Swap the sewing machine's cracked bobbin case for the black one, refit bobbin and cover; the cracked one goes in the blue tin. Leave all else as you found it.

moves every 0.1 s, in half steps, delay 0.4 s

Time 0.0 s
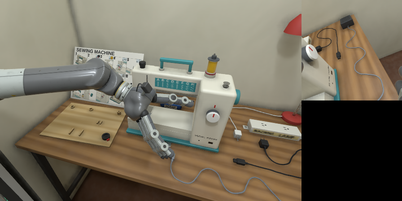C536 R520589344584546472453537420152t500408676i530590678m500590678r470590678e367558335

hold
Ri500503499r500503499
Ri500513494r500513494
Ri500520490r500520490
Ri500528483r500528483
Ri500522485r500522485
Ri500512491r500512491
Ri500506495r500506495
Ri500503497r500503497
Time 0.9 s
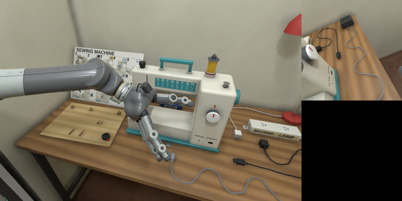C536 R520589344584546472453537420152t500408676i530610668m500590678r470610668e367558335

Rt500501500m500499500
R502500504492494502500t500509500i500502498m500491500r500502498
R505502510481484504500t500512500m500488500
R506504513475476506500t500511499m500489499
R505504515475474506500t500509499m500490499
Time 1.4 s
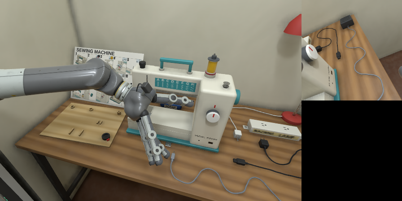C536 R520589344584546472453537420152t500408676i530622660m500590678r470622660e367558335

R502504515475474506500t500508500m500489500
R501504517475476506500t500507500m500488500
R501502517477476507500t500507500m500488500
R498502518476474508500t500507500m500488500
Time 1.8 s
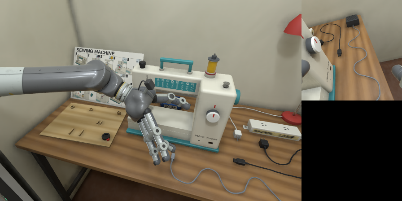C536 R521590346586545476463523410134t500420676i530622660m500577678r470622660e367554334

R497504517476474508500t500507500m500488500
R497504517477474507500t500508500m500488500
R496504514475474506500t500509500m500488500
R494504513475474506500t500509500m500488500
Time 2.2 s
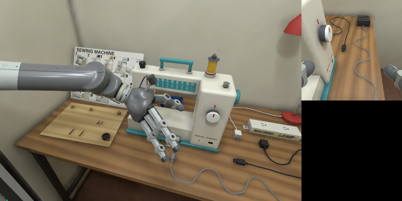C536 R521590351588546485483500401109t500429676i530622660m500561678r470622660e367543333

R493504515477474507500t500510499m500488500
R494504513477474507500t500510499m500488500
R495504511477474507500t500510500m500488500
R493502512475474506500t500509500m500488500
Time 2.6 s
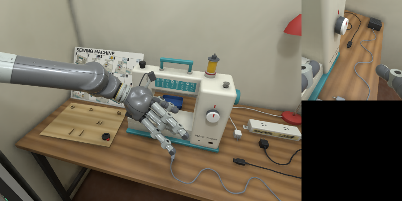C536 R520592355587548494504480402086t500438676i530622660m500547678r470622660e368532330

R491504511476474504500t500512500m500495500
R490504508478474505500t500512500m500495500
R491504506477474507500t500512500m500497500
R491506506475474506500t500512500m500497500
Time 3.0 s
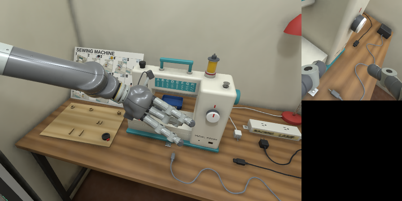C536 R519592357586551501522465409064t500447676i530622660m500534678r470622660e371523328

R490506505476474504500t500512500
R491504504477472502500t500503500m500494499
R492504502476472504500t500510497i500499500m500482494r500499500
R490506501476474504500t500502499i500503497m500498499r500503497
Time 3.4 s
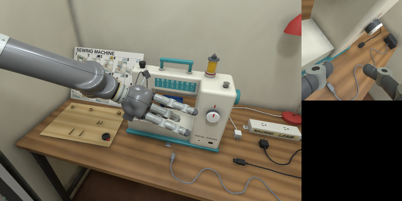C536 R516594360582556509543448426043t500461676i530622660m500527678r470622660e376510324

R489508503477474502500t500511498i500501499m500491497r500501499
R490508501477472502500t500501501i500505496m500510503r500505496
R491508499476474504500i500505496r500505496
R491508499476474504500
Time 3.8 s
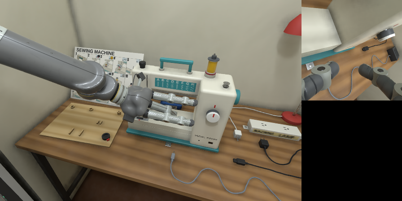C536 R514595360579560515558437448023t500470675i530619662m500516675r470619662e381501320

R489508498477472502500i500503497m500504501r500503497
R490508496478472501500
R489508495477472502500
R488510497477472502500
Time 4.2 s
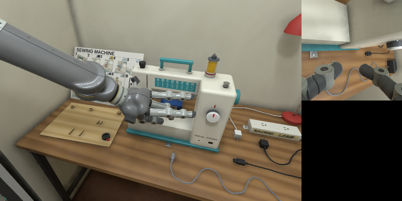C536 R511597361574564520567431474029t500472675i530623658m500525677r470623658e387493316

R490508496480472502500
R490508496480472502500
R489510495478472501500
R489510495478470501500
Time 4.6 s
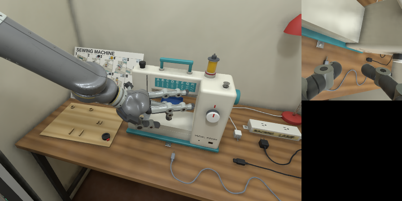C536 R509599360568569524570429503031t500472675i530624657m500526678r470624657e393487312

R488508497478470501500
R489508498481470500500
R488508500481470500500
R488508500481470500500
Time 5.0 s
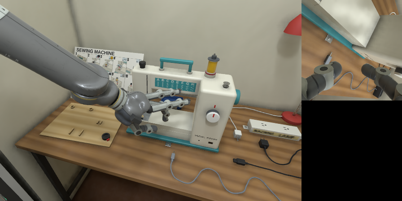C536 R506601359563573527567432530031t500472675i530624657m500526678r470624657e399482308

R489506498482470498500
R489506498482470498500
R488506500482470498500
R488506500482468498500
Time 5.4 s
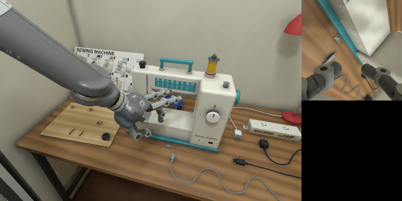C536 R503603359556577530556438555031t500472675i530624657m500526678r470624657e406478305

R488506500482468498500
R489504503483468497500
R491504504483468497500
R491504504485468498500
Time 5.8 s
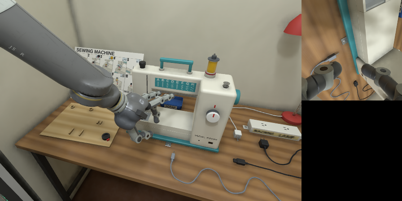C536 R501605359551580532541445573031t500472675i530624657m500526678r470624657e410475302

R490502505486470496500
R490502505486468496500
R489502507484468495500
R493500507486468496500
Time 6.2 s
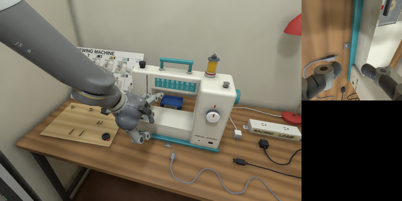C536 R498606360546583533519455587031t500472675i530624657m500526678r470624657e417472298

R492500509486468496500
R492498509486468496500
R491500511487466494500e534496484
R493502512487466494500e527500491
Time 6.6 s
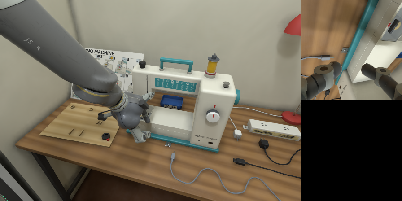C536 R496606361540585534494465594031t500472675i530624657m500526678r470624657e425470294

R491504514486466496500e530500493
R493502515486466496500e532500494
R492502516487466494500e531502496
R492504516487466494500e530504498
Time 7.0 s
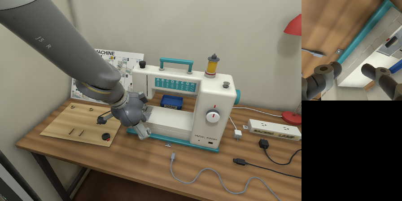C536 R494606364535587535466477591031t500472675i530624657m500526678r470624657e436468289

R493506519489466495500
R493506522488466497500
R492506524488466497500
R491506525489466498500
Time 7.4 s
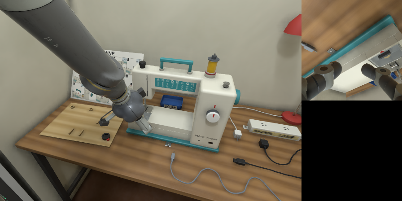C536 R492607367530589534442489581031t500472675i530624657m500526678r470624657e442469288

R490508527489466498500
R492506531489466498500
R491506537493466500500
R489504543494466501500
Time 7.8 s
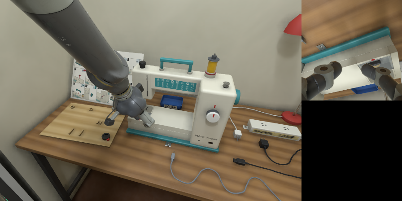C536 R490608372523592533422498563031t500472675i530624657m500526678r470624657e450471289

R491500544496468502500
R491498541500472504500
R495496527502482504500
R498498511
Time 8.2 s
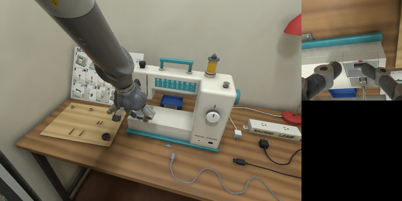C536 R488609381516594532408502540031t500472675i530624657m500526678r470624657e459474292

hold
hold
hold
hold
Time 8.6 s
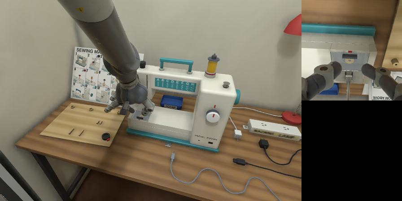C536 R486609387509594533404500527031t500472675i530624657m500526678r470624657e465477293

R504514505497500501500
R506528509
R505530508
R501520503
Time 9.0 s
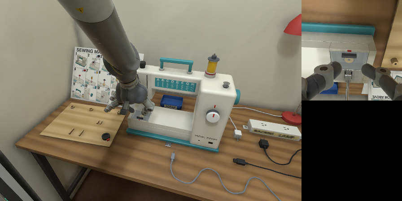C536 R486609387509594534404500527031t500472675i530624657m500526678r470624657e465477293

R500510500
R500504500
hold
hold
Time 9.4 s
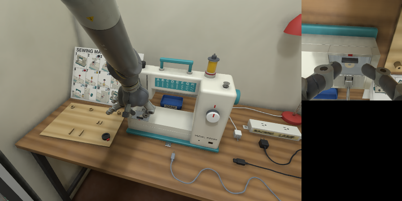C536 R487615388509594532404500527031t500472675i530624657m500526678r470624657e467480297

Rt500503500m500496500
Rt500504500
Rm500496500
Rt500504500m500496500
Rt500504500m500496500
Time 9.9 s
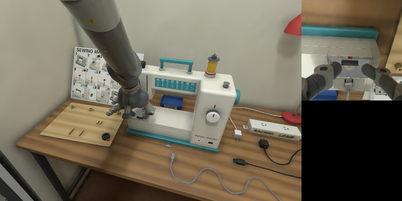C536 R487615388509594532404500527031t500472675i530624657m500526678r470624657e467480297

Rm500496500
Rt500504500m500496500
Rt500504500m500496500
Rm500496500
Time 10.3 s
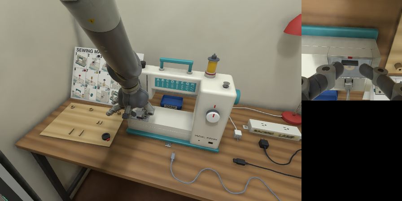C536 R487615388509594532404500527022t500476675i530624657m500521678r470624657e467480297

Rt500504500m500495500
Rt500504500m500495500
Rm500495500
Rt500504501m500495500
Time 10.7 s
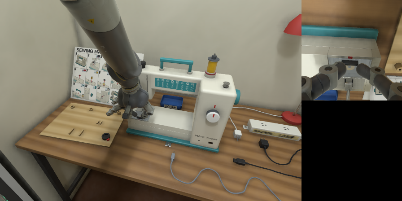C536 R487615388509594532404500527014t500480675i530624657m500517678r470624657e467480297

Rt500504499i500499501m500493497r500499501
Rt500513494i500494505m500478489r500494505
Rt500522488i500493506m500465479r500493506
Rt500525487i500492506m500461476r500492506
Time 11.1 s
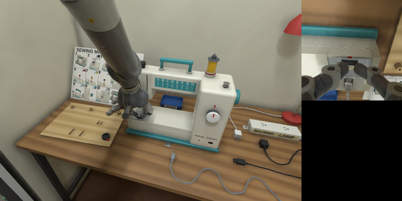C536 R487615388509594532404500527007t500483676i530624657m500513679r470624657e467480297

Ri500492506r500492506
Ri500492506r500492506
Ri500492505r500492505
Ri500492505r500492505
Ri500492505r500492505
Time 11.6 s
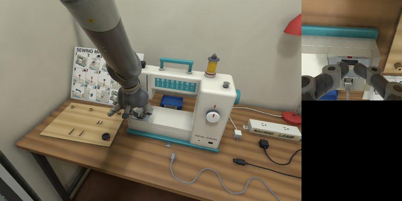C536 R487615388509594532404500527006t500483676i530618662m500513679r470618662e467480297

R502498501i500492505r500492505
R502496501i500492505r500492505
R502492501t500520490i500492504m500468482r500492504
R500490500i500495502r500495502
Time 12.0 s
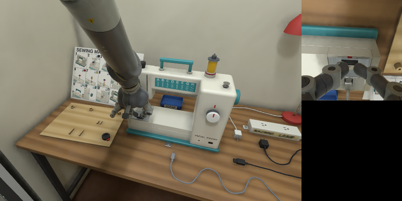C536 R487615388509594532404500527006t500483676i530608669m500513679r470608669e467480297

R500490500t500522489m500465479
R503492499t500518491i500496501m500471484r500496501
R511488497t500512495i500495502m500479490r500495502
R524486492t500511495i500497501m500481491r500497501
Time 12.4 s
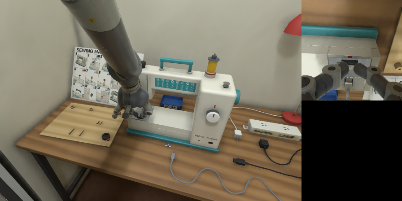C536 R487614388509594532404500527006t500483676i530598675m500513679r470598675e467480296

R547490485
R568496482i500501500r500501500
R580500477
R582500478i500502499r500502499
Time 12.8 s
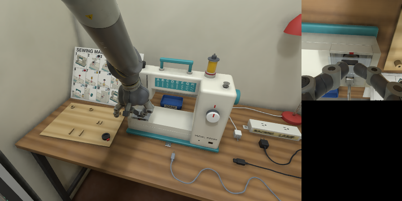C536 R489611388509594532404500527006t500483676i530593677m500513679r470593677e468479294

R569500480t500512495m500479490
R555500485t500515493m500475487
R535506489t500511495m500481491
R520510494501502498500
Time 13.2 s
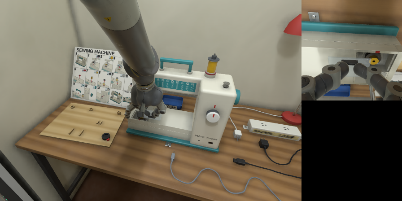C536 R504611384509594532404500527007t500483676i530593677m500513679r470593677e477482289

R511514497
R503516499
R500512500
hold
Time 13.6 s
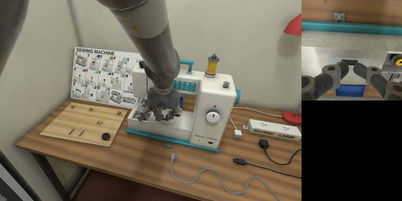C536 R515612381509594532404500527007t500483676i530594676m500513679r470594676e481484287

Rt500513495m500479490
Rt500512495m500481491
Rt500511495m500482491
Rt500508497i500508496m500487494r500508496
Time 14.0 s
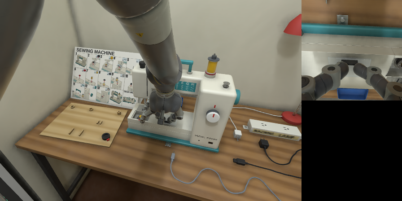C536 R516614381509594533404500527007t500483676i530594676m500513678r470594676e482485288

R500500500t500503499i500520489m500497498r500520489
Rt500499500i500524486m500504500r500524486
Rt500498500i500520487m500505500r500520487
Rt500497500i500513490m500505500r500513490
Ri500507494m500502500r500507494
hold
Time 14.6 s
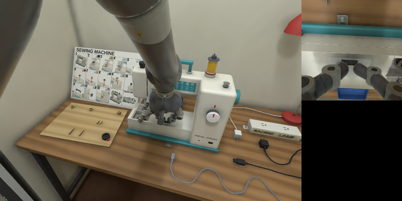C536 R516614381510594533404500528007t500483676i530611667m500513678r470611667e482485288

hold
R500498500
R500496500
R493486503t500501500
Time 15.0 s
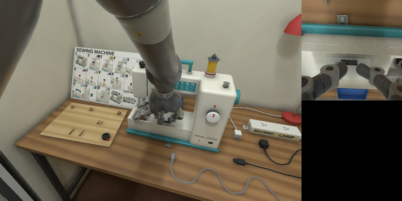C536 R516614381510594533404500528014t500480676i530624657m500517678r470624657e482485288

R480478509
R454486521499500497500
R432498533499502494500
R418502540500502493500
R416502539500502493500
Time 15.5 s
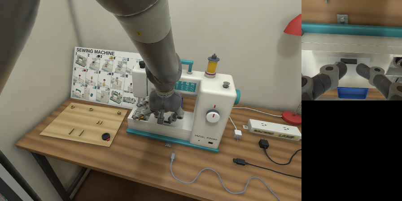C536 R515612381510594533404500528014t500480676i530625657m500517678r470625657e480483287

R427502534500502496500
R439508530500502496500
R463522517
R484532507
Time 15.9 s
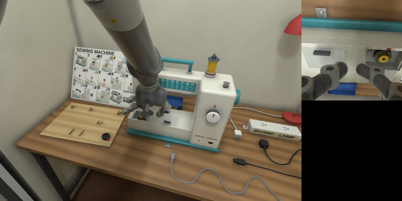C536 R499611388514594533404504529013t500481676i530625657m500517678r470625657e468480296

R497530501
R500522500
hold
R501504498
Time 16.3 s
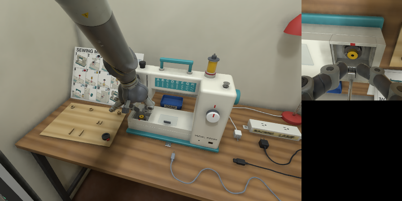C536 R488615393517593532405507530013t500481676i530625657m500517678r470625657e462481303

hold
hold
Rt500504500m500496500
Rm500495500
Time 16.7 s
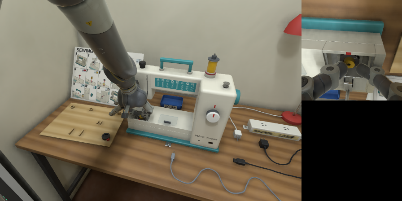C536 R488619394516593532405506530013t500481676i530625657m500517678r470625657e462482305

Rt500505500m500495500
Rt500505500m500495500
Rt500504500m500495500
Rt500505500m500495500
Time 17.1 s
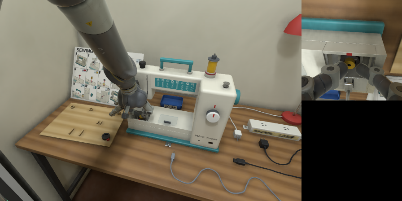C536 R488619393516593532405506530008t500483676i530625657m500515678r470625657e462482305

Rt500502499m500496498
R500500500t500506497i500497502m500489495r500497502
Rt500511495i500493506m500482491r500493506
Rt500513494i500493506m500480490r500493506
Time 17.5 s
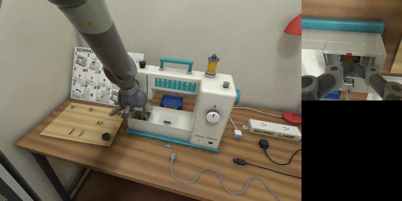C536 R488619393516593532405506530000t500487676i530625657m500510679r470625657e462482305

Ri500492506r500492506
Rt500508496i500492506m500487494r500492506
Rt500506497i500492506m500491495r500492506
Ri500492505r500492505
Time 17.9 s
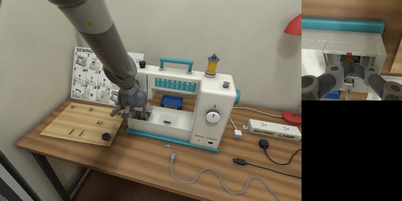C536 R488619393516593532405506530000t500488676i530619662m500509678r470619662e462482305

Ri500492505m500491496r500492505
R500496500i500493504r500493504
R500482500i500492504r500492504
R503466499
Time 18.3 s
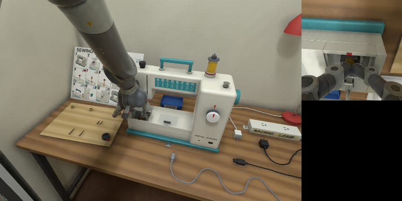C536 R488619393516593532405506530000t500488676i530610669m500509677r470610669e462482305

R518464490i500494503r500494503
R535472477i500494503r500494503
R550484470497500501500
R554496467i500497501r500497501
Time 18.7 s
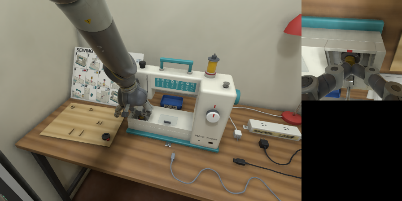C536 R488615393517593533405506530000t500488675i530600674m500509678r470600674e462480303

R542506474t500507497m500489495
R524512484499498502500t500506498m500490496
R511516493
R507518497
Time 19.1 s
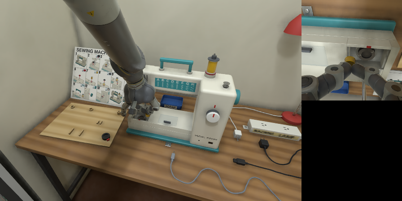C536 R498611387517594531405507530000t500488675i530595676m500509678r470595676e466479296

hold
hold
hold
Rm500491496
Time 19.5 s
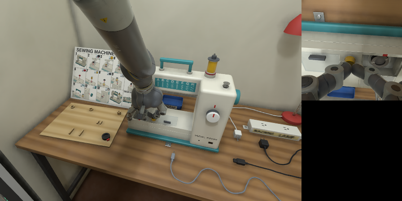C536 R502614385516594531404506529000t500488676i530594676m500509678r470594676e470481296

Rt500502498i500508496m500496497r500508496
Rt500495499i500520489m500505499r500520489
Rt500490500i500522487m500511500r500522487
Ri500520487m500511501r500520487
Ri500514489r500514489
Ri500508493r500508493
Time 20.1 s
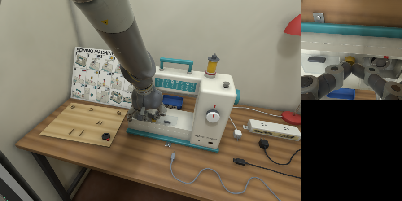C536 R502614385516594531404506529000t500487675i530598674m500509677r470598674e470481296

hold
hold
Rm500501500
R499496502
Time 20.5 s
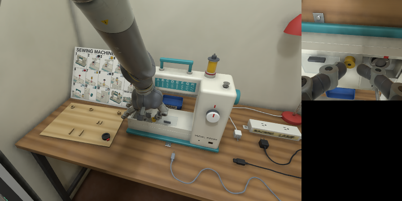C536 R502614385516594531404506529018t500478676i530622659m500519678r470622659e470481296

R493484503
R485476509502500501500
R465484523502500504500
R449500536505498508500
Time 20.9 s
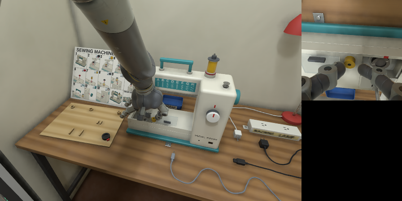C536 R502614385516594531404506529019t500478676i530624657m500520678r470624657e470481296

R449514536505496508500
R462522526
R477532514501498503500
R492538505
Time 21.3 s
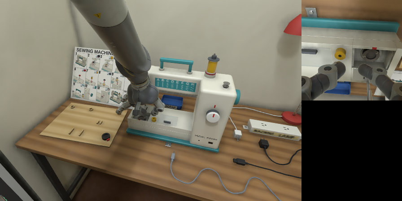C536 R494611390513594533404503528020t500478676i530624657m500521678r470624657e468480296

R500530500502500501500
R500520500
R500510500
hold
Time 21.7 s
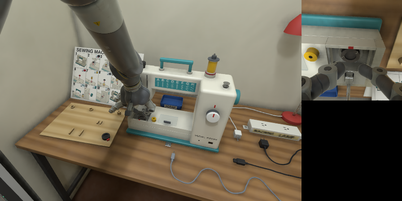C536 R489618394510594534404500527020t500478676i530625657m500521678r470625657e469483302

hold
R498502499m500502501
Rt500504500m500498501
Rt500505500m500497501
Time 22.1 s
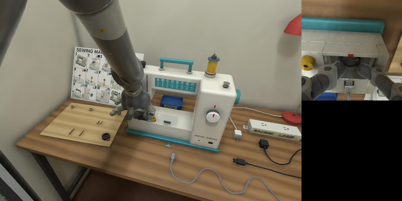C536 R489620394510593535404500527018t500478676i530625657m500519677r470625657e469484303

Rm500497501
Rt500505500m500501500
Rt500501500m500499500
Rt500504498i500498502m500492497r500498502
Rt500508497i500494505m500485495r500494505
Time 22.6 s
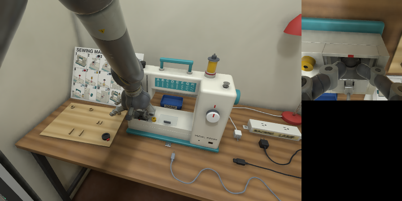C536 R489621394510593535404500527013t500481676i530625657m500517678r470625657e469484303

Rt500511495i500493506m500481492r500493506
Ri500492506r500492506
Ri500492506r500492506
Ri500492506r500492506
Ri500492505r500492505
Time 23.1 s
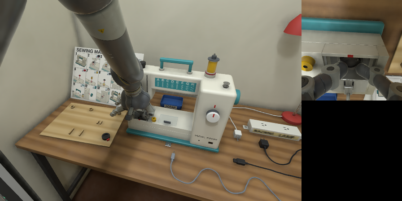C536 R489621394510593535404500527012t500481676i530620661m500517678r470620661e469484303

Ri500492505r500492505
R500498500i500492505r500492505
R500482500i500492505r500492505
R500462500t500510496i500492504m500484493r500492504
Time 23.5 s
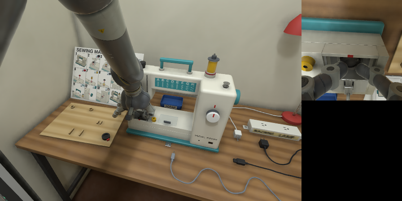C536 R489621394510593535404500527012t500481676i530612667m500517678r470612667e469484303

R500448500t500506498i500492504m500489496r500492504
R500442500t500505498m500491497
R504436498499498502500t500506498m500490496
R503430495497496501500t500507497m500488495
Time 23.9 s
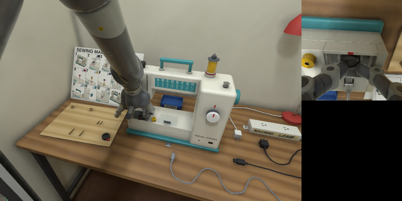C536 R489618394510593535404500527012t500481676i530602673m500517678r470602673e469484302

R506418494497492501500t500508497m500487495
R507404493494490501500t500509496i500499500m500485494r500499500
R509398489494490501500t500510496m500483493
R506396490494490501500t500512495m500482492
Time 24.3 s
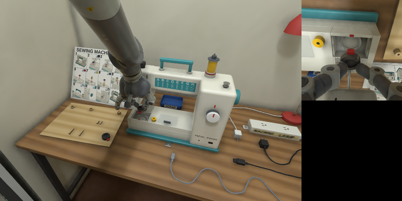C536 R489602393509594534403500526012t500481676i530596676m500517678r470596676e466478293

R505396492493490503500
R508396491493490503500
R508396491494490501500
R507398493494490501500
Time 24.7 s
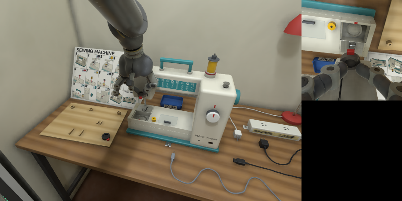C536 R490583391507594532402501519012t500481676i530595676m500517678r470595676e463474285

R515406502493488503500
R526420514493486503500
R531452522493488503500
R527482524494490501500
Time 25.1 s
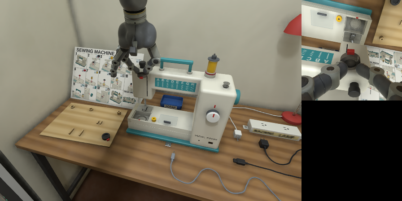C536 R492557389503596528401500510012t500481676i530595676m500517678r470595676e457470278

R515498517
R506502506
R500500500500500500500t500508497i500499501m500487495r500499501
Rt500505498m500491497
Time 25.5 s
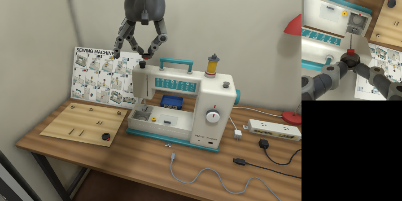C536 R497545393499597524400499500012t500481676i530595676m500517678r470595676e463473283

Ri500501500r500501500
Ri500502499r500502499 B501500500
B507500500
B519500500
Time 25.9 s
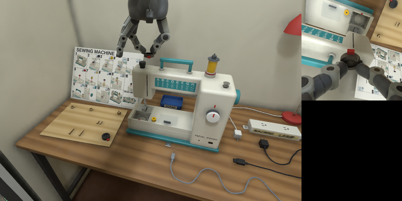C536 R498545393499597524400499500012t500481676i530594676m500517678r470594676e464474284

B533500500
Ri500501499r500501499 B545500500
B553500500
B557500500
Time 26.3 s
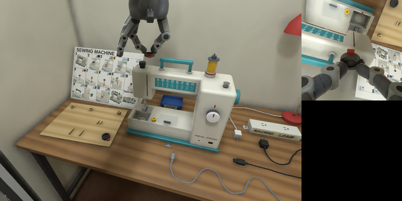C536 R500545396499597524400499500012t500481676i530596676m500517678r470596676e466474288

B558500500
B557500500
B552500500
B542500501
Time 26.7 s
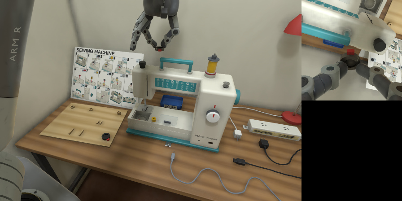C536 R511546416499597524400499500012t500481676i530597675m500517678r470597675e477474307

B530500501
B517500500
hold
hold
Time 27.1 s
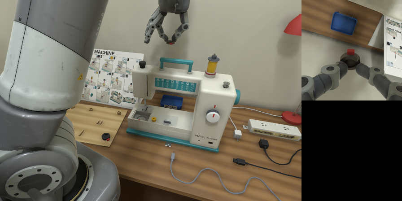C536 R523546437499597523400499500012t500481676i530597675m500517678r470597675e489474327

hold
hold
R515506514497494501500
R526514526494490501500
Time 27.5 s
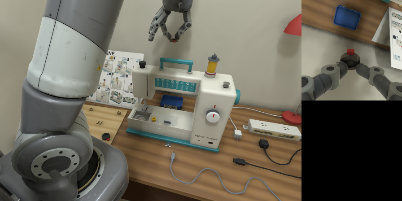C536 R524545440499597524400499500012t500481676i530597675m500517678r470597675e491474331

R528550527494488501500
R517582518494488501500
R507598507496490500500t500506498i500499501m500490496r500499501
R502604501497490501500t500508497m500488495
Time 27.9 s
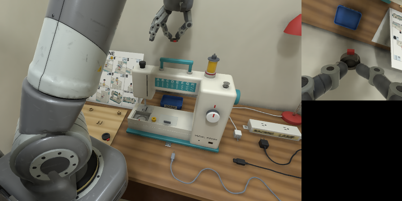C536 R527547443498598521400498496012t500481676i530597675m500517678r470597675e495477335

R500606500497492501500i500498501m500486494r500498501
R500606500497494501500t500510496m500484493
R500606500497492501500t500511496m500483493
R501604498497492501500t500512495m500482492
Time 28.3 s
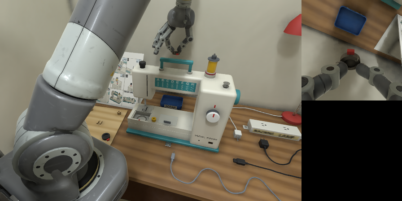C536 R529565445495598517401497488012t500481676i530597675m500517678r470597675e501482340

R501604498497492501500
R500606500497492501500
R500602500498494499500
R498592499498494499500
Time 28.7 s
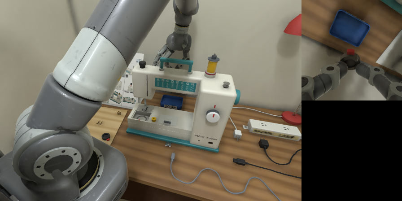C536 R530592445493599514402496482012t500481676i530595676m500517678r470595676e509491346

R498570499498494499500
R500546500500496500500
R500520500
R501504498t500508497i500499501m500487495r500499501
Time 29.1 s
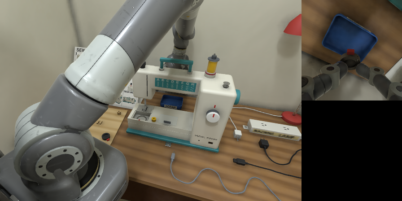C536 R529612445492599511403495477012t500481676i530595676m500517678r470595676e514498351

Rt500505498m500491497
Ri500501500r500501500
R502502501i500502499r500502499
R503518499
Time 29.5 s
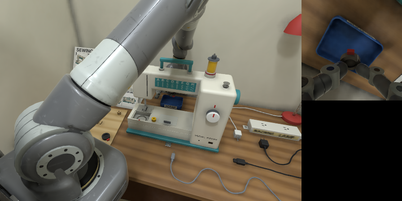C536 R529621445492599511403495475012t500481676i530595676m500517678r470595676e517503354

R503534499
R501542498e516524508
R501540498
R501532498
R500522500
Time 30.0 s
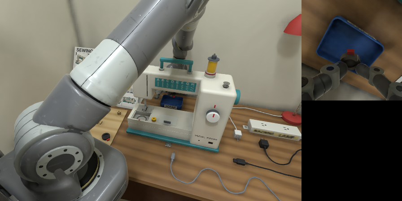C536 R530622445492599511403495475012t500481676i530596676m500517678r470596676e517504354

R500512500
hold
hold
hold
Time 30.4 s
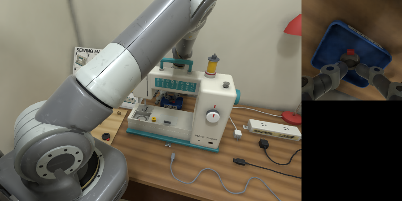C536 R530632445492599511403495475012t500481676i530597675m500517678r470597675e520509356

Rt500505498i500504498m500493497r500504498
Rt500501499i500514492m500497498r500514492
Rt500498500i500520488m500502500r500520488
Rt500496500i500522485m500504500r500522485
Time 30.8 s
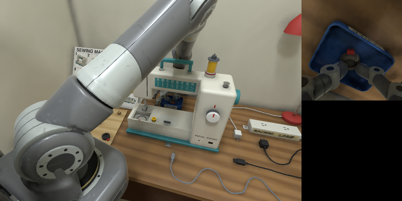C536 R530633445492599511403495475012t500481676i530597675m500517678r470597675e520509356

Ri500516488m500505500r500516488
Rm500503500
hold
hold
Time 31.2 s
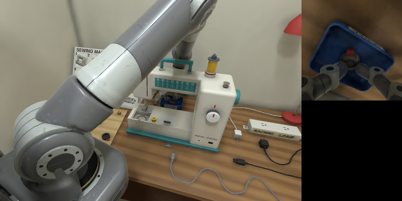C536 R530633445492599511403495475014t500480676i530612667m500517678r470612667e520509356

R500498500
hold
R500486500
R500468500
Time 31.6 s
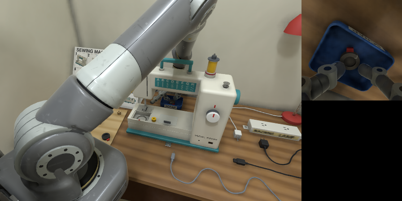C536 R530632445492599511403495475020t500477676i530624657m500521678r470624657e520509356

R500446500
R501430498500498500500
R500416500500496500500
R500404500502494501500
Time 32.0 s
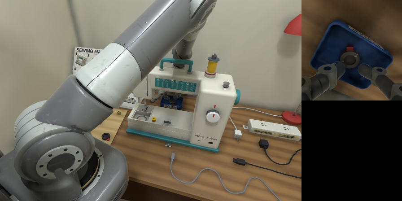C536 R530629445492599511403495475020t500477676i530624657m500521678r470624657e519507355

R500396500502494501500
R500394500502494501500
R500396500502494501500
R500394500502494501500
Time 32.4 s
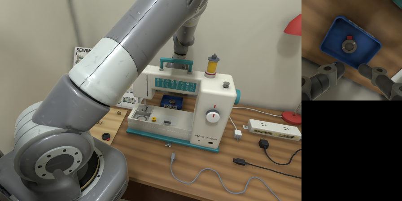C536 R530611445492599512404495472020t500477676i530624657m500521678r470624657e515499350

R501394498502494501500
R500394500502494501500
R496396500502494501500
R488398500503492502500
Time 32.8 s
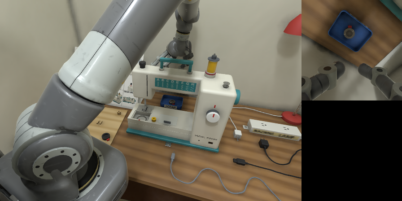C536 R530590444491599513405496468020t500477676i530624657m500521678r470624657e511492345

R471410498503490502500
R444434495503488502500
R435460495503488502500
R446482496503492499500
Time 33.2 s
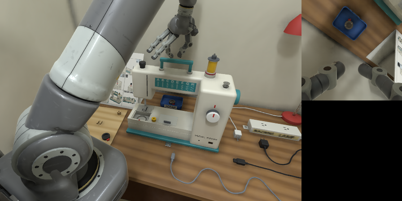C536 R529566444490598515407496463020t500477676i530624657m500521678r470624657e506486341

R468496499502496501500
hold
R500500500
hold
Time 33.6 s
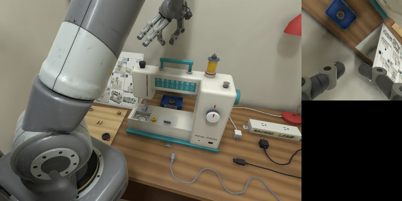C536 R517553443488598517411497455020t500477676i530624657m500521678r470624657e498479336

hold
B497500500
B487500500
B474500500
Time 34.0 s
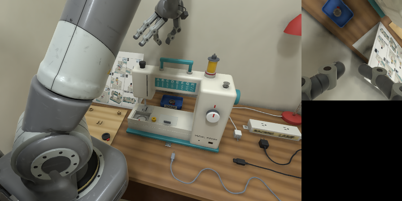C536 R515553443487598518411496454020t500477676i530624657m500521678r470624657e498479336

B461500499
B451500499
B444500499
B441500499
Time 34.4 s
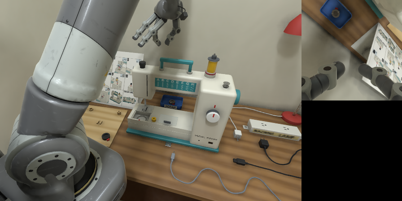C536 R512553438487598517411496454020t500477676i530624657m500521678r470624657e495479331

B441500499
B446500499
B453500499
B462500500
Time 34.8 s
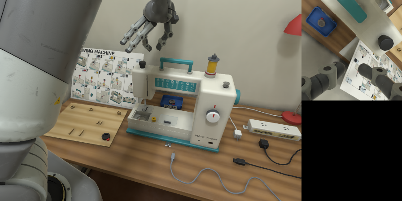C536 R500553417487598517411496455020t500477676i530624657m500521678r470624657e483479310

B475500500
B489500500
hold
hold
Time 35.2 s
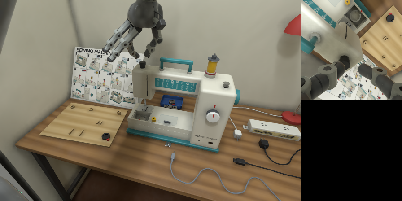C536 R490553398487598518411497455020t500477676i530624657m500521678r470624657e472479291

hold
hold
hold
R481502500502496501500
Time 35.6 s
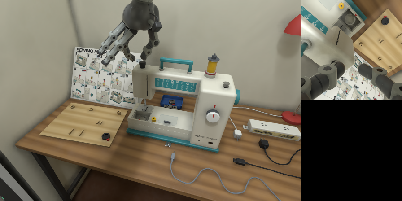C536 R489553396487598518411496455020t500477676i530624657m500521678r470624657e471479289

R456506498503494499500
R434520496503490499500
R423540492504488500500
R432566483504490500500
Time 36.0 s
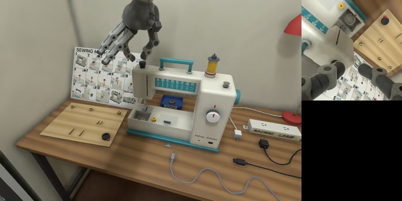C536 R488553396487598518411496454020t500477676i530624657m500521678r470624657e471479289

R447582476503492502500
R461592476503492502500
R468598475503494502500
R469598474502496501500
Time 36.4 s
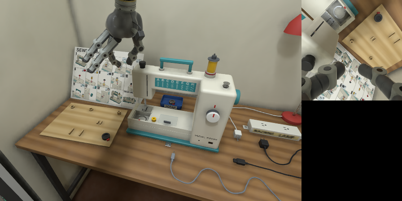C536 R474560395486597519415498448020t500477676i530624657m500521678r470624657e467476286

R468598473502496501500
R468598473504494500500
R469598474
R469596474502496501500
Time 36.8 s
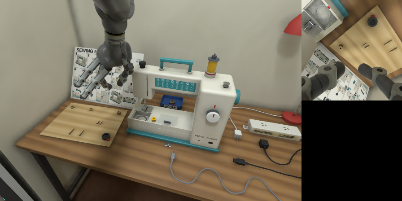C536 R464584388484597520418498443020t500477676i530624657m500521678r470624657e468476285

R469596474502494501500
R471594475503496499500
R474584477503496499500
R478564482
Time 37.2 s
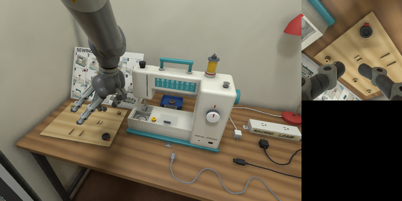C536 R457606383482596522420499440020t500477676i530624657m500521678r470624657e472479289

R487542487
R494520494
R498506496
hold
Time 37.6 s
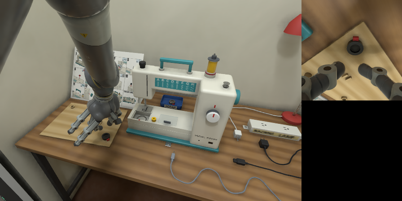C536 R451624378481596522422499438020t500477676i530624657m500521678r470624657e476485297

hold
R501512503
R501524503
R501526503
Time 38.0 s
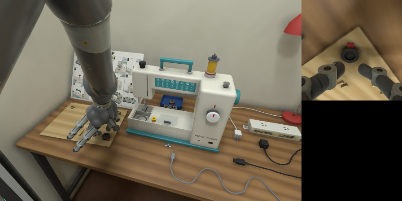C536 R450627377482596523422500438020t500477676i530624657m500521678r470624657e475485298

R500518500
R501510498
hold
hold
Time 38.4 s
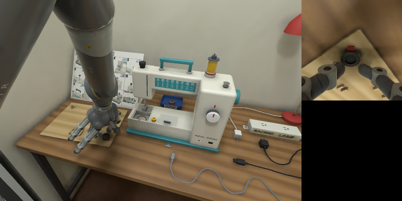C536 R450631377482596522422500438020t500477676i530624657m500521678r470624657e476488301

Rt500504500m500496500
Rt500505500m500495500
Rt500505500m500495500
Rt500505500m500499500
Rt500505500m500501500
Rt500502499m500495498
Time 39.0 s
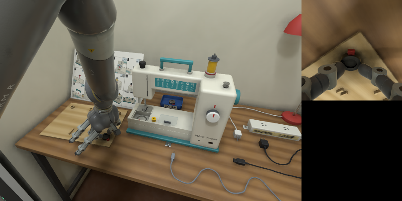C536 R450633377482596523422500438017t500478676i530624657m500519678r470624657e476488302

Rt500506497i500495504m500488495r500495504
Rt500509495i500493506m500481492r500493506
Rt500511495i500492506m500480492r500492506
Ri500492506r500492506
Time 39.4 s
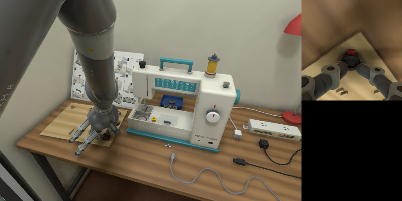C536 R451632377482596523422500438012t500483676i530624657m500519679r470624657e476488302

Ri500492506r500492506
Ri500492505m500481492r500492505
Ri500492505r500492505
R500498500i500492505r500492505
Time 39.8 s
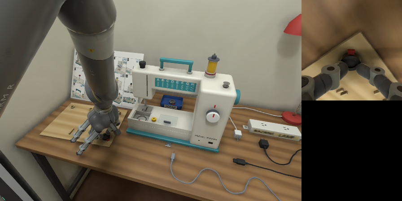C536 R450632377482596523422500438012t500482676i530617663m500517678r470617663e476488302

R502482501i500492505r500492505
R505464503500502500500i500492505r500492505
R515458507503512499500i500492504r500492504
R524462510503524499500
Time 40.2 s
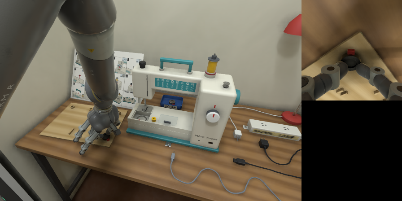C536 R450632377482596523422500438012t500482676i530607669m500517678r470607669e476488302

R532464513502530501500
R536462513503534502500i500497501r500497501
R538462515504534500500
R539466517504534500500
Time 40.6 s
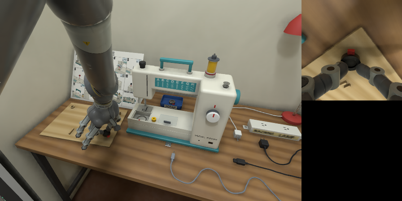C536 R453625378484595525418501443012t500482676i530598675m500517678r470598675e473483297

R540470518503536502500
R543474518502534501500
R547478520503534499500
R554482522503534499500
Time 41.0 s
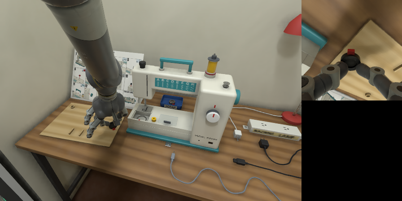C536 R461617382490595531406501466012t500482676i530594676m500517678r470594676e468479292

R558490525503534499500
R560496526504534500500
R558500525504534500500
R553502521503534499500
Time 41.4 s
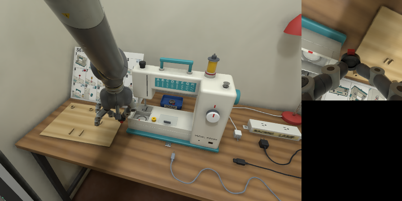C536 R471611386498594534400501493012t500482676i530594676m500517678r470594676e464477293

R535512515501522498500
R519520507501508498500
R511514502
R502504501
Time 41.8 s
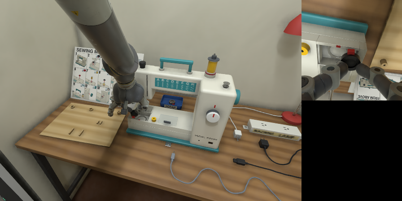C536 R483611391505593536401499517012t500482676i530594676m500517678r470594676e464478296

hold
hold
R501512498
R501524498500502500500
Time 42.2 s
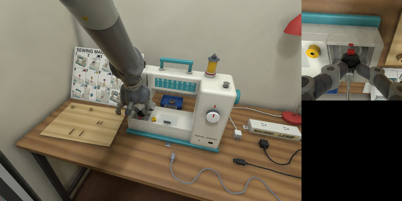C536 R489614394509593536404499527012t500482676i530594676m500517678r470594676e464480300

R502526501
R500522500
R500514500
R500510500
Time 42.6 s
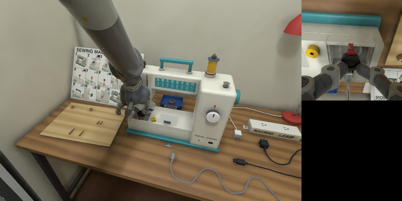C536 R489614394510593536404500526012t500482676i530594676m500517678r470594676e464481301

R499506497
R499504497
R499504497
R499506497
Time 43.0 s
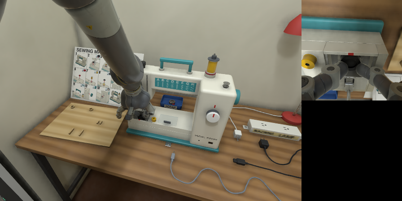C536 R489620394510593536404500527012t500482676i530594676m500517678r470594676e464483304

hold
hold
R500500500500500500500
hold
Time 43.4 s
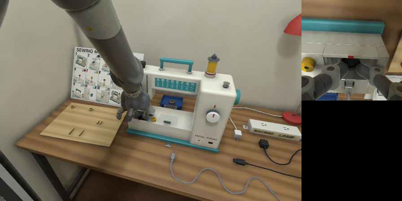C536 R489621393510593536404500527012t500482676i530594676m500517678r470594676e465483305

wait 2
Rt500511496i500502499m500482493r500502499
R499502497t500506497i500512494m500488495r500512494
Rt500501499i500522488m500496498r500522488
Rt500498500i500522487m500501500r500522487
R499494497i500516489r500516489
R499478497t500498500i500511491r500511491
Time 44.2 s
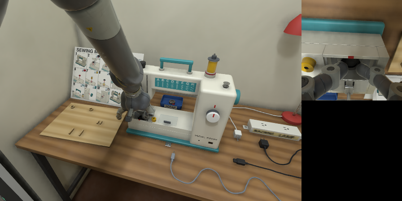C536 R489621393510593537404500527012t500482676i530597675m500517678r470597675e464483304

R504462498498500499500
R514452492497500498500
R528456485495502497500
R548472473492502497500
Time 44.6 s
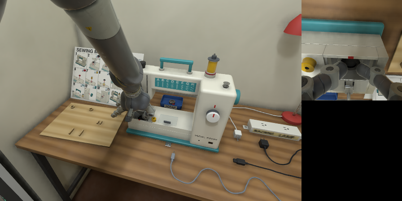C536 R489619393510593536404500527014t500480676i530621661m500518678r470621661e464482303

R554490467490502496500
R545498474492502495500
R528498485495502497500
hold
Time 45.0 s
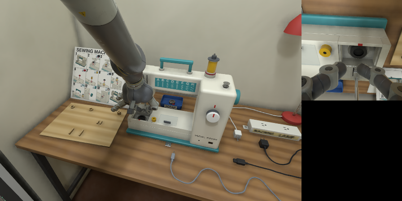C536 R495610389512594533404503528015t500479676i530624657m500518678r470624657e463479297

R504500498
hold
hold
R500510500
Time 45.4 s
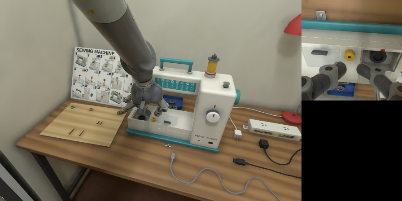C536 R502609385515595529404506529015t500479676i530624657m500518678r470624657e464479296

R500522500
R500524500
R500518500
R500508500
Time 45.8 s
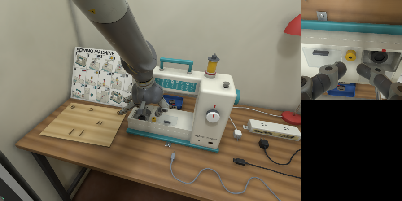C536 R502610385515595529404506529016t500479676i530624657m500518678r470624657e464479296

hold
hold
Rt500504500m500496500
Rm500495500
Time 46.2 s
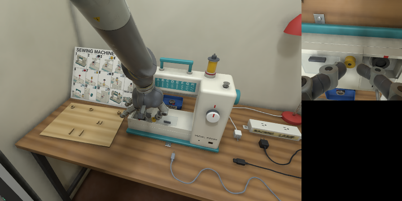C536 R502614385515595529404506529016t500479676i530624657m500518678r470624657e466480299

Rt500504500m500495500
Rt500504500m500495500
Rt500504500m500495500
Rt500504500m500495500
Rt500504500m500495500
Rt500504500
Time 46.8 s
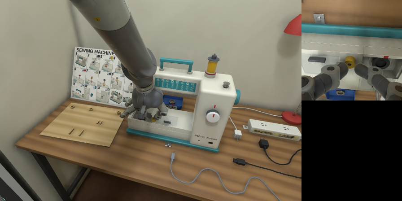C536 R502614385515595529404506529007t500483676i530624657m500513678r470624657e466480299

Rt500504500
Rt500505498i500499501m500491496r500499501
Rt500509496i500495504m500484492r500495504
Rt500510495i500492507m500482491r500492507
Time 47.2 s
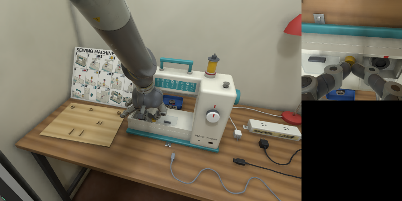C536 R502614385515595529404506529000t500487676i530624657m500509678r470624657e466480299

Ri500492506r500493506
R497500501t500506497i500492506m500488495r500492506
R491490504501500498500i500492506r500491506
R479482511i500492505r500492505
R456486524506500499500i500492505r500492505
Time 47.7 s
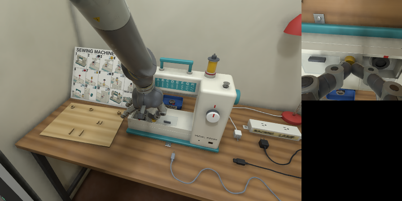C536 R502614385515595529404506529000t500487676i530620661m500508679r470620661e466480299

R440500535508500498500i500493505r500492505
R446512530507500497500t500507497i500492504m500488494r500492505
R463520522t500509496i500495503m500486493r500494503
R482522510503500499500t500507497i500499500m500488494r500496502
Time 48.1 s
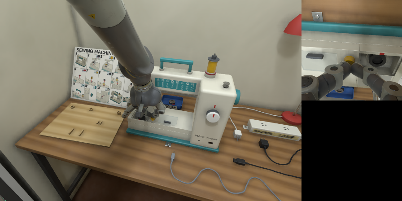C536 R498612387516594530405507529000t500487676i530609669m500507679r470609669e462479299

R496522502i500498501m500489495r500497501
R498516499r500497501
R501510498r500497501
R501506498i500498501r500497501
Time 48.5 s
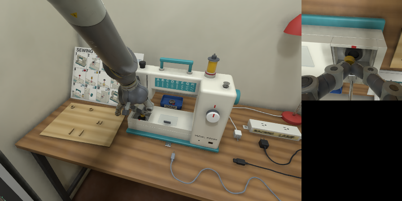C536 R488615393517593534405507529000t500487676i530601674m500507679r470600674e456480304

R499504497
R498504499
hold
R501502498
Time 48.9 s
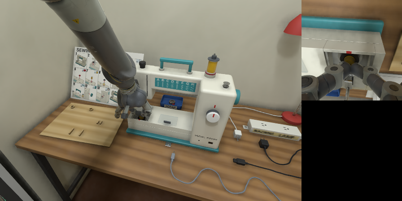C536 R488618393517592534405507529000t500487676i530599675m500507679r470596675e457481306

R501502498i500499500
Rm500488494
Rt500509496i500498500m500486493
Rm500485492
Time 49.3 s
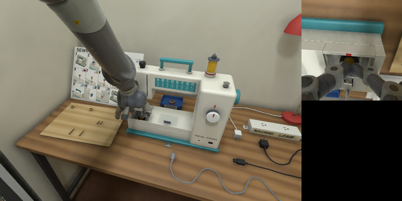C536 R488619393517592535405507529000t500487676i530598675m500507679r470595676e457481306

Rt500505497i500506497m500491495r500508496
Rt500497499i500520489m500503498r500520489
Rt500492500i500521487m500512500r500522487
R500500500t500491500i500518488m500513500r500519487
Ri500512490m500510501r500513490
hold
Ri500504496
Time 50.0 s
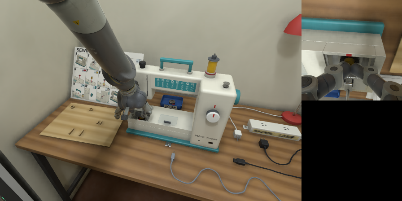C536 R488619393517592534405507529000t500486675i530604672m500508678r470603672e457481306

Rr500501499
R500498500
R500494500
R500480500
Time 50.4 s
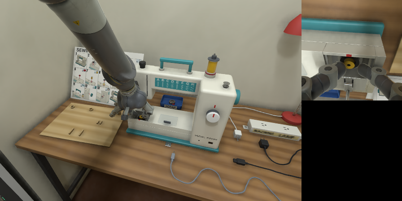C536 R488619393517592534405507529018t500478676i530623659m500520678r470624658e457481306

R504466498r500502498
R524462489499500502500
R548468480497500505500
R570482471497498508500
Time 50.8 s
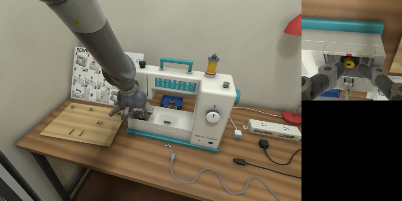C536 R488618393517592534405507529019t500478676i530624657m500520678r470623658e457481306

R583492465497498508500
R584496463498498506500
R577498468498498506500
R558498475
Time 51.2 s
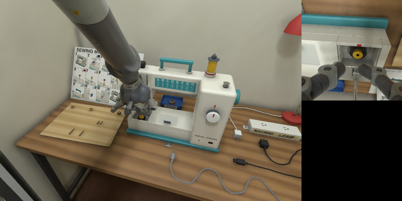C536 R495610390515593533404505529019t500478676i530624657m500520678r470623659e464479297

R538498484498500503500
R517500492
R507500497
hold
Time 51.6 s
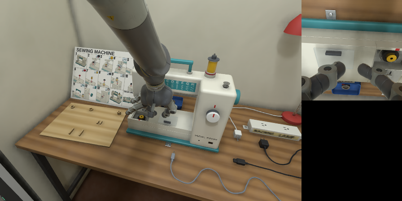C536 R511609383510594532404501527019t500478676i530624657m500520678r470623659e473481291

hold
R501512498
R501522498500498500500
R500522500
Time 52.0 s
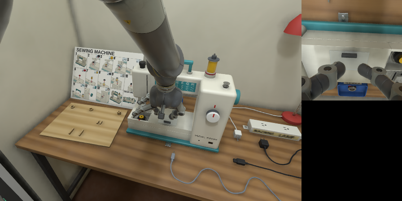C536 R516609381509595531404500527019t500478676i530624657m500520678r470623659e477482290

R500518500
R500510500
hold
hold
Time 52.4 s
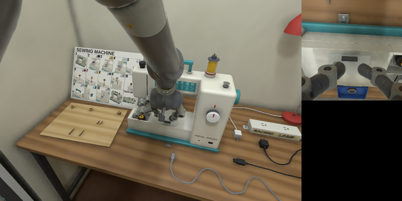C536 R516612381509595531404500527019t500478676i530624657m500520678r470623659e478483290

Rt500503500m500496500r500502498
Rt500504500
Rt500504500m500495500
Rt500504500m500495500
Rt500504500m500495500
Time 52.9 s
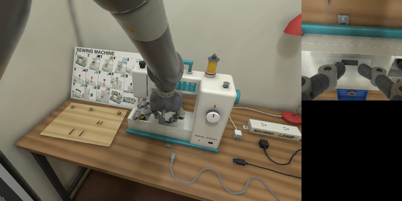C536 R516614381509595531404500527019t500478676i530624657m500520678r470623659e479484291

Rt500504500m500495500
Rt500504500m500495500
Rt500502499m500496498
Rt500506497i500497503m500489495r500500499
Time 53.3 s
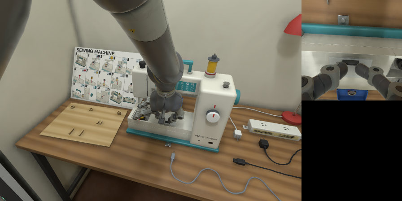C536 R516614381509595531404500527008t500482676i530624657m500514678r470622660e479484291

Rt500511495i500494505m500481491r500496503
Rt500513494i500493506m500479490r500493506
Rt500511496i500492506m500482492r500493505
Rt500507497i500492506m500488495r500495504
Rt500505498i500492506m500490496r500496503
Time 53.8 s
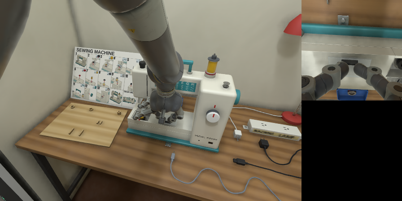C536 R516614381509595531404500527007t500483676i530622659m500513678r470618663e479484291

Ri500492505r500494504
R498498499i500492505r500497502
R492488502i500492505
R480476506i500492505r500499500
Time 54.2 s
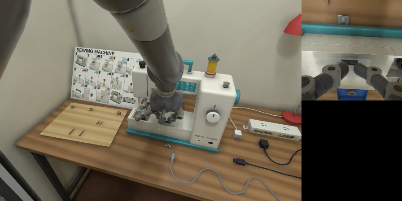C536 R516614381509595531404500527007t500483676i530613666m500513678r470611668e479484291

R452480512503500499500t500506498i500492504
R423492520i500493504r500498501
R409500525501498498500i500494503m500489495r500495503
R409500525501498498500m500491496r500494503
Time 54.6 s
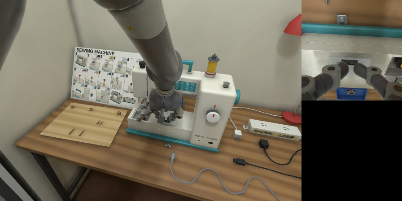C536 R514611381509595531404500527007t500483676i530603672m500513678r470607671e476483291

R421500521501500498500t500507497m500489495r500496502
R440504517501500498500t500509496m500487494r500498501
R466514512499498497500t500510496m500485493r500497501
R490520505499498497500t500506498i500499500m500491496
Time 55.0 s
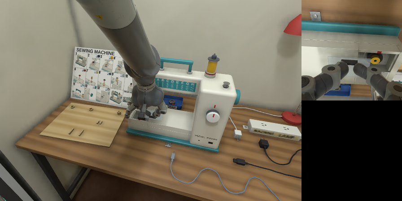C536 R495611386509594533403500526007t500483676i530596676m500513678r470602673e466479294

R500516500r500497501
R498508499r500496501
R498504496r500497501
R496504495
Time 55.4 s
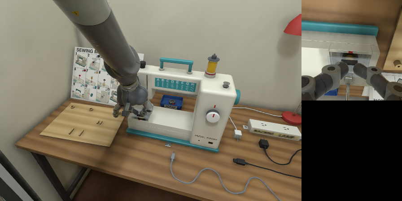C536 R487613388511594533403502526007t500483676i530595676m500513678r470599675e461478297

R499504497501500503500
R501502498502500504500t500507497m500490496
R501502498t500508497m500488495
R498502499501500503500t500510496m500486494
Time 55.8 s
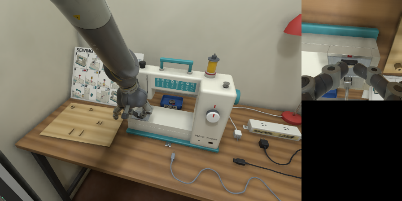C536 R487615388511594533403503525007t500482676i530594676m500512678r470594676e461478299

Rt500511496m500484493
Rt500512495m500482492
Rt500513494i500501500m500481491r500501500
Rt500509496i500509496m500487494r500508496
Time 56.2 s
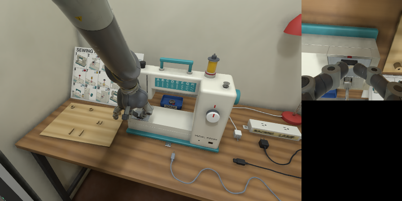C536 R487615388510593534403501526007t500482676i530594676m500512678r470594676e463479298

Rt500503498i500517491m500497497r500517491
Rt500499500i500521487m500504500r500526484
Rt500498500i500518488m500505500r500519487
Ri500515488m500505501r500514489
Ri500510492
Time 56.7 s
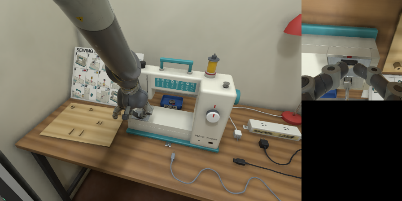C536 R487615388509593534403500526007t500482676i530599675m500512678r470598674e463479298

Rm500501500
R502498501
R503494511
R504492524500502500500
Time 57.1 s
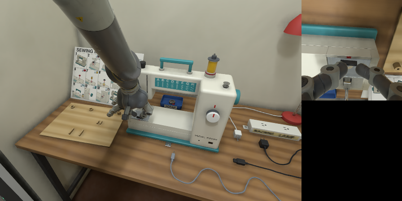C536 R486615388509593534403500526013t500481676i530622659m500517678r470623658e463479298

R504498531
R504506531501502498500
R502512520
R498516506
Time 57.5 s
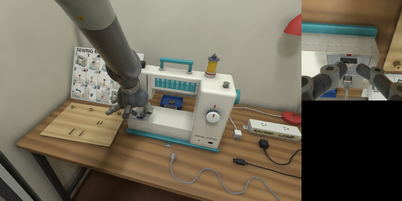C536 R487614390509594534403500526013t500481676i530625657m500517678r470624657e463479299

R500514500
R500512500
R500516500t500499501
R500518500
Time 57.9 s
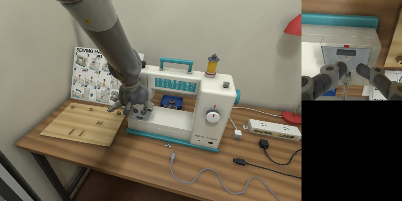C536 R487616395510593534404500527013t500481676i530625657m500517678r470624657e464481303

Rt500502500i500498502m500495499r500498502
Rt500504499i500494505m500490497r500493506
Rt500507498i500493506m500487495
Ri500493506m500491497r500492506
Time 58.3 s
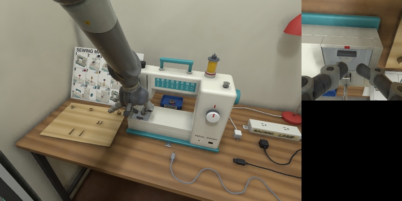C536 R488617395511593535404501527012t500482675i530625657m500517678r470624657e463482304

R493512500t500491502i500504496m500512503r500505495
R493498500t500479503m500523504
R494480498t500471502m500526503
R497458489t500472501
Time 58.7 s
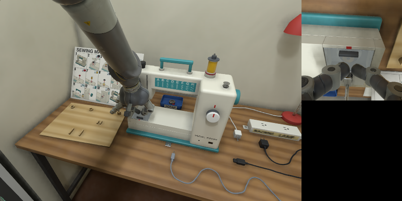C536 R488617395511593535404502527000t500485674i530619662m500507674r470617663e463482304

R495444478t500490500
R490444460499500502500t500501500
R487448445t500506500
R485450434496500502500t500505500
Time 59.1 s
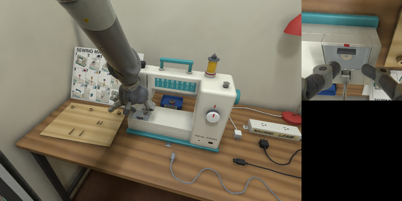C536 R487612394510593535404501527047t500461676i530624657m500532678r470624657e462480300

R483450430
R483452433496500502500
R486456439
R488466455497500501500
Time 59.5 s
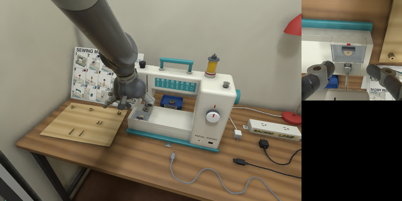C536 R485600382510594534404500527050t500462676i530624657m500535678r470624657e456472287

R493478470
R497490486
hold
R500500500
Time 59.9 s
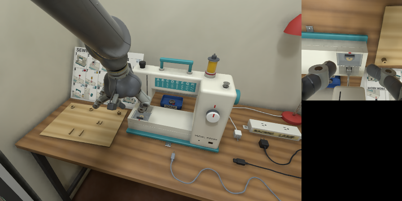C536 R481590369510594533404500527049t500463676i530624657m500535678r470624657e444466274

hold
hold
hold
hold
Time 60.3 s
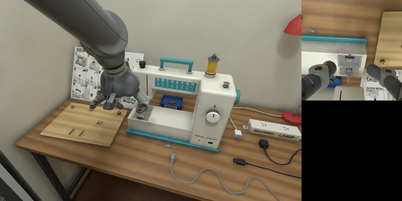C536 R481589368509594532404500527049t500463676i530624657m500535678r470624657e442465273

hold
hold
hold
hold
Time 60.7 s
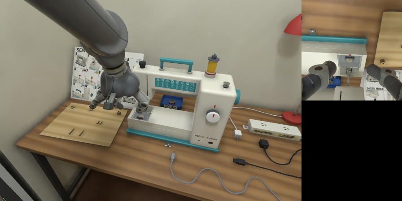C536 R481589367509594532404500527049t500463676i530624657m500535678r470624657e442465273

hold
hold
hold
hold
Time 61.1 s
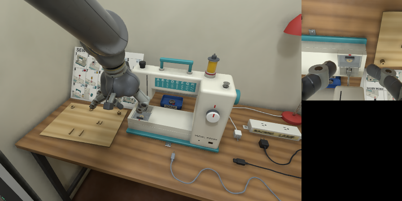C536 R481589367509594532404500527049t500463676i530624657m500535678r470624657e442465273

done
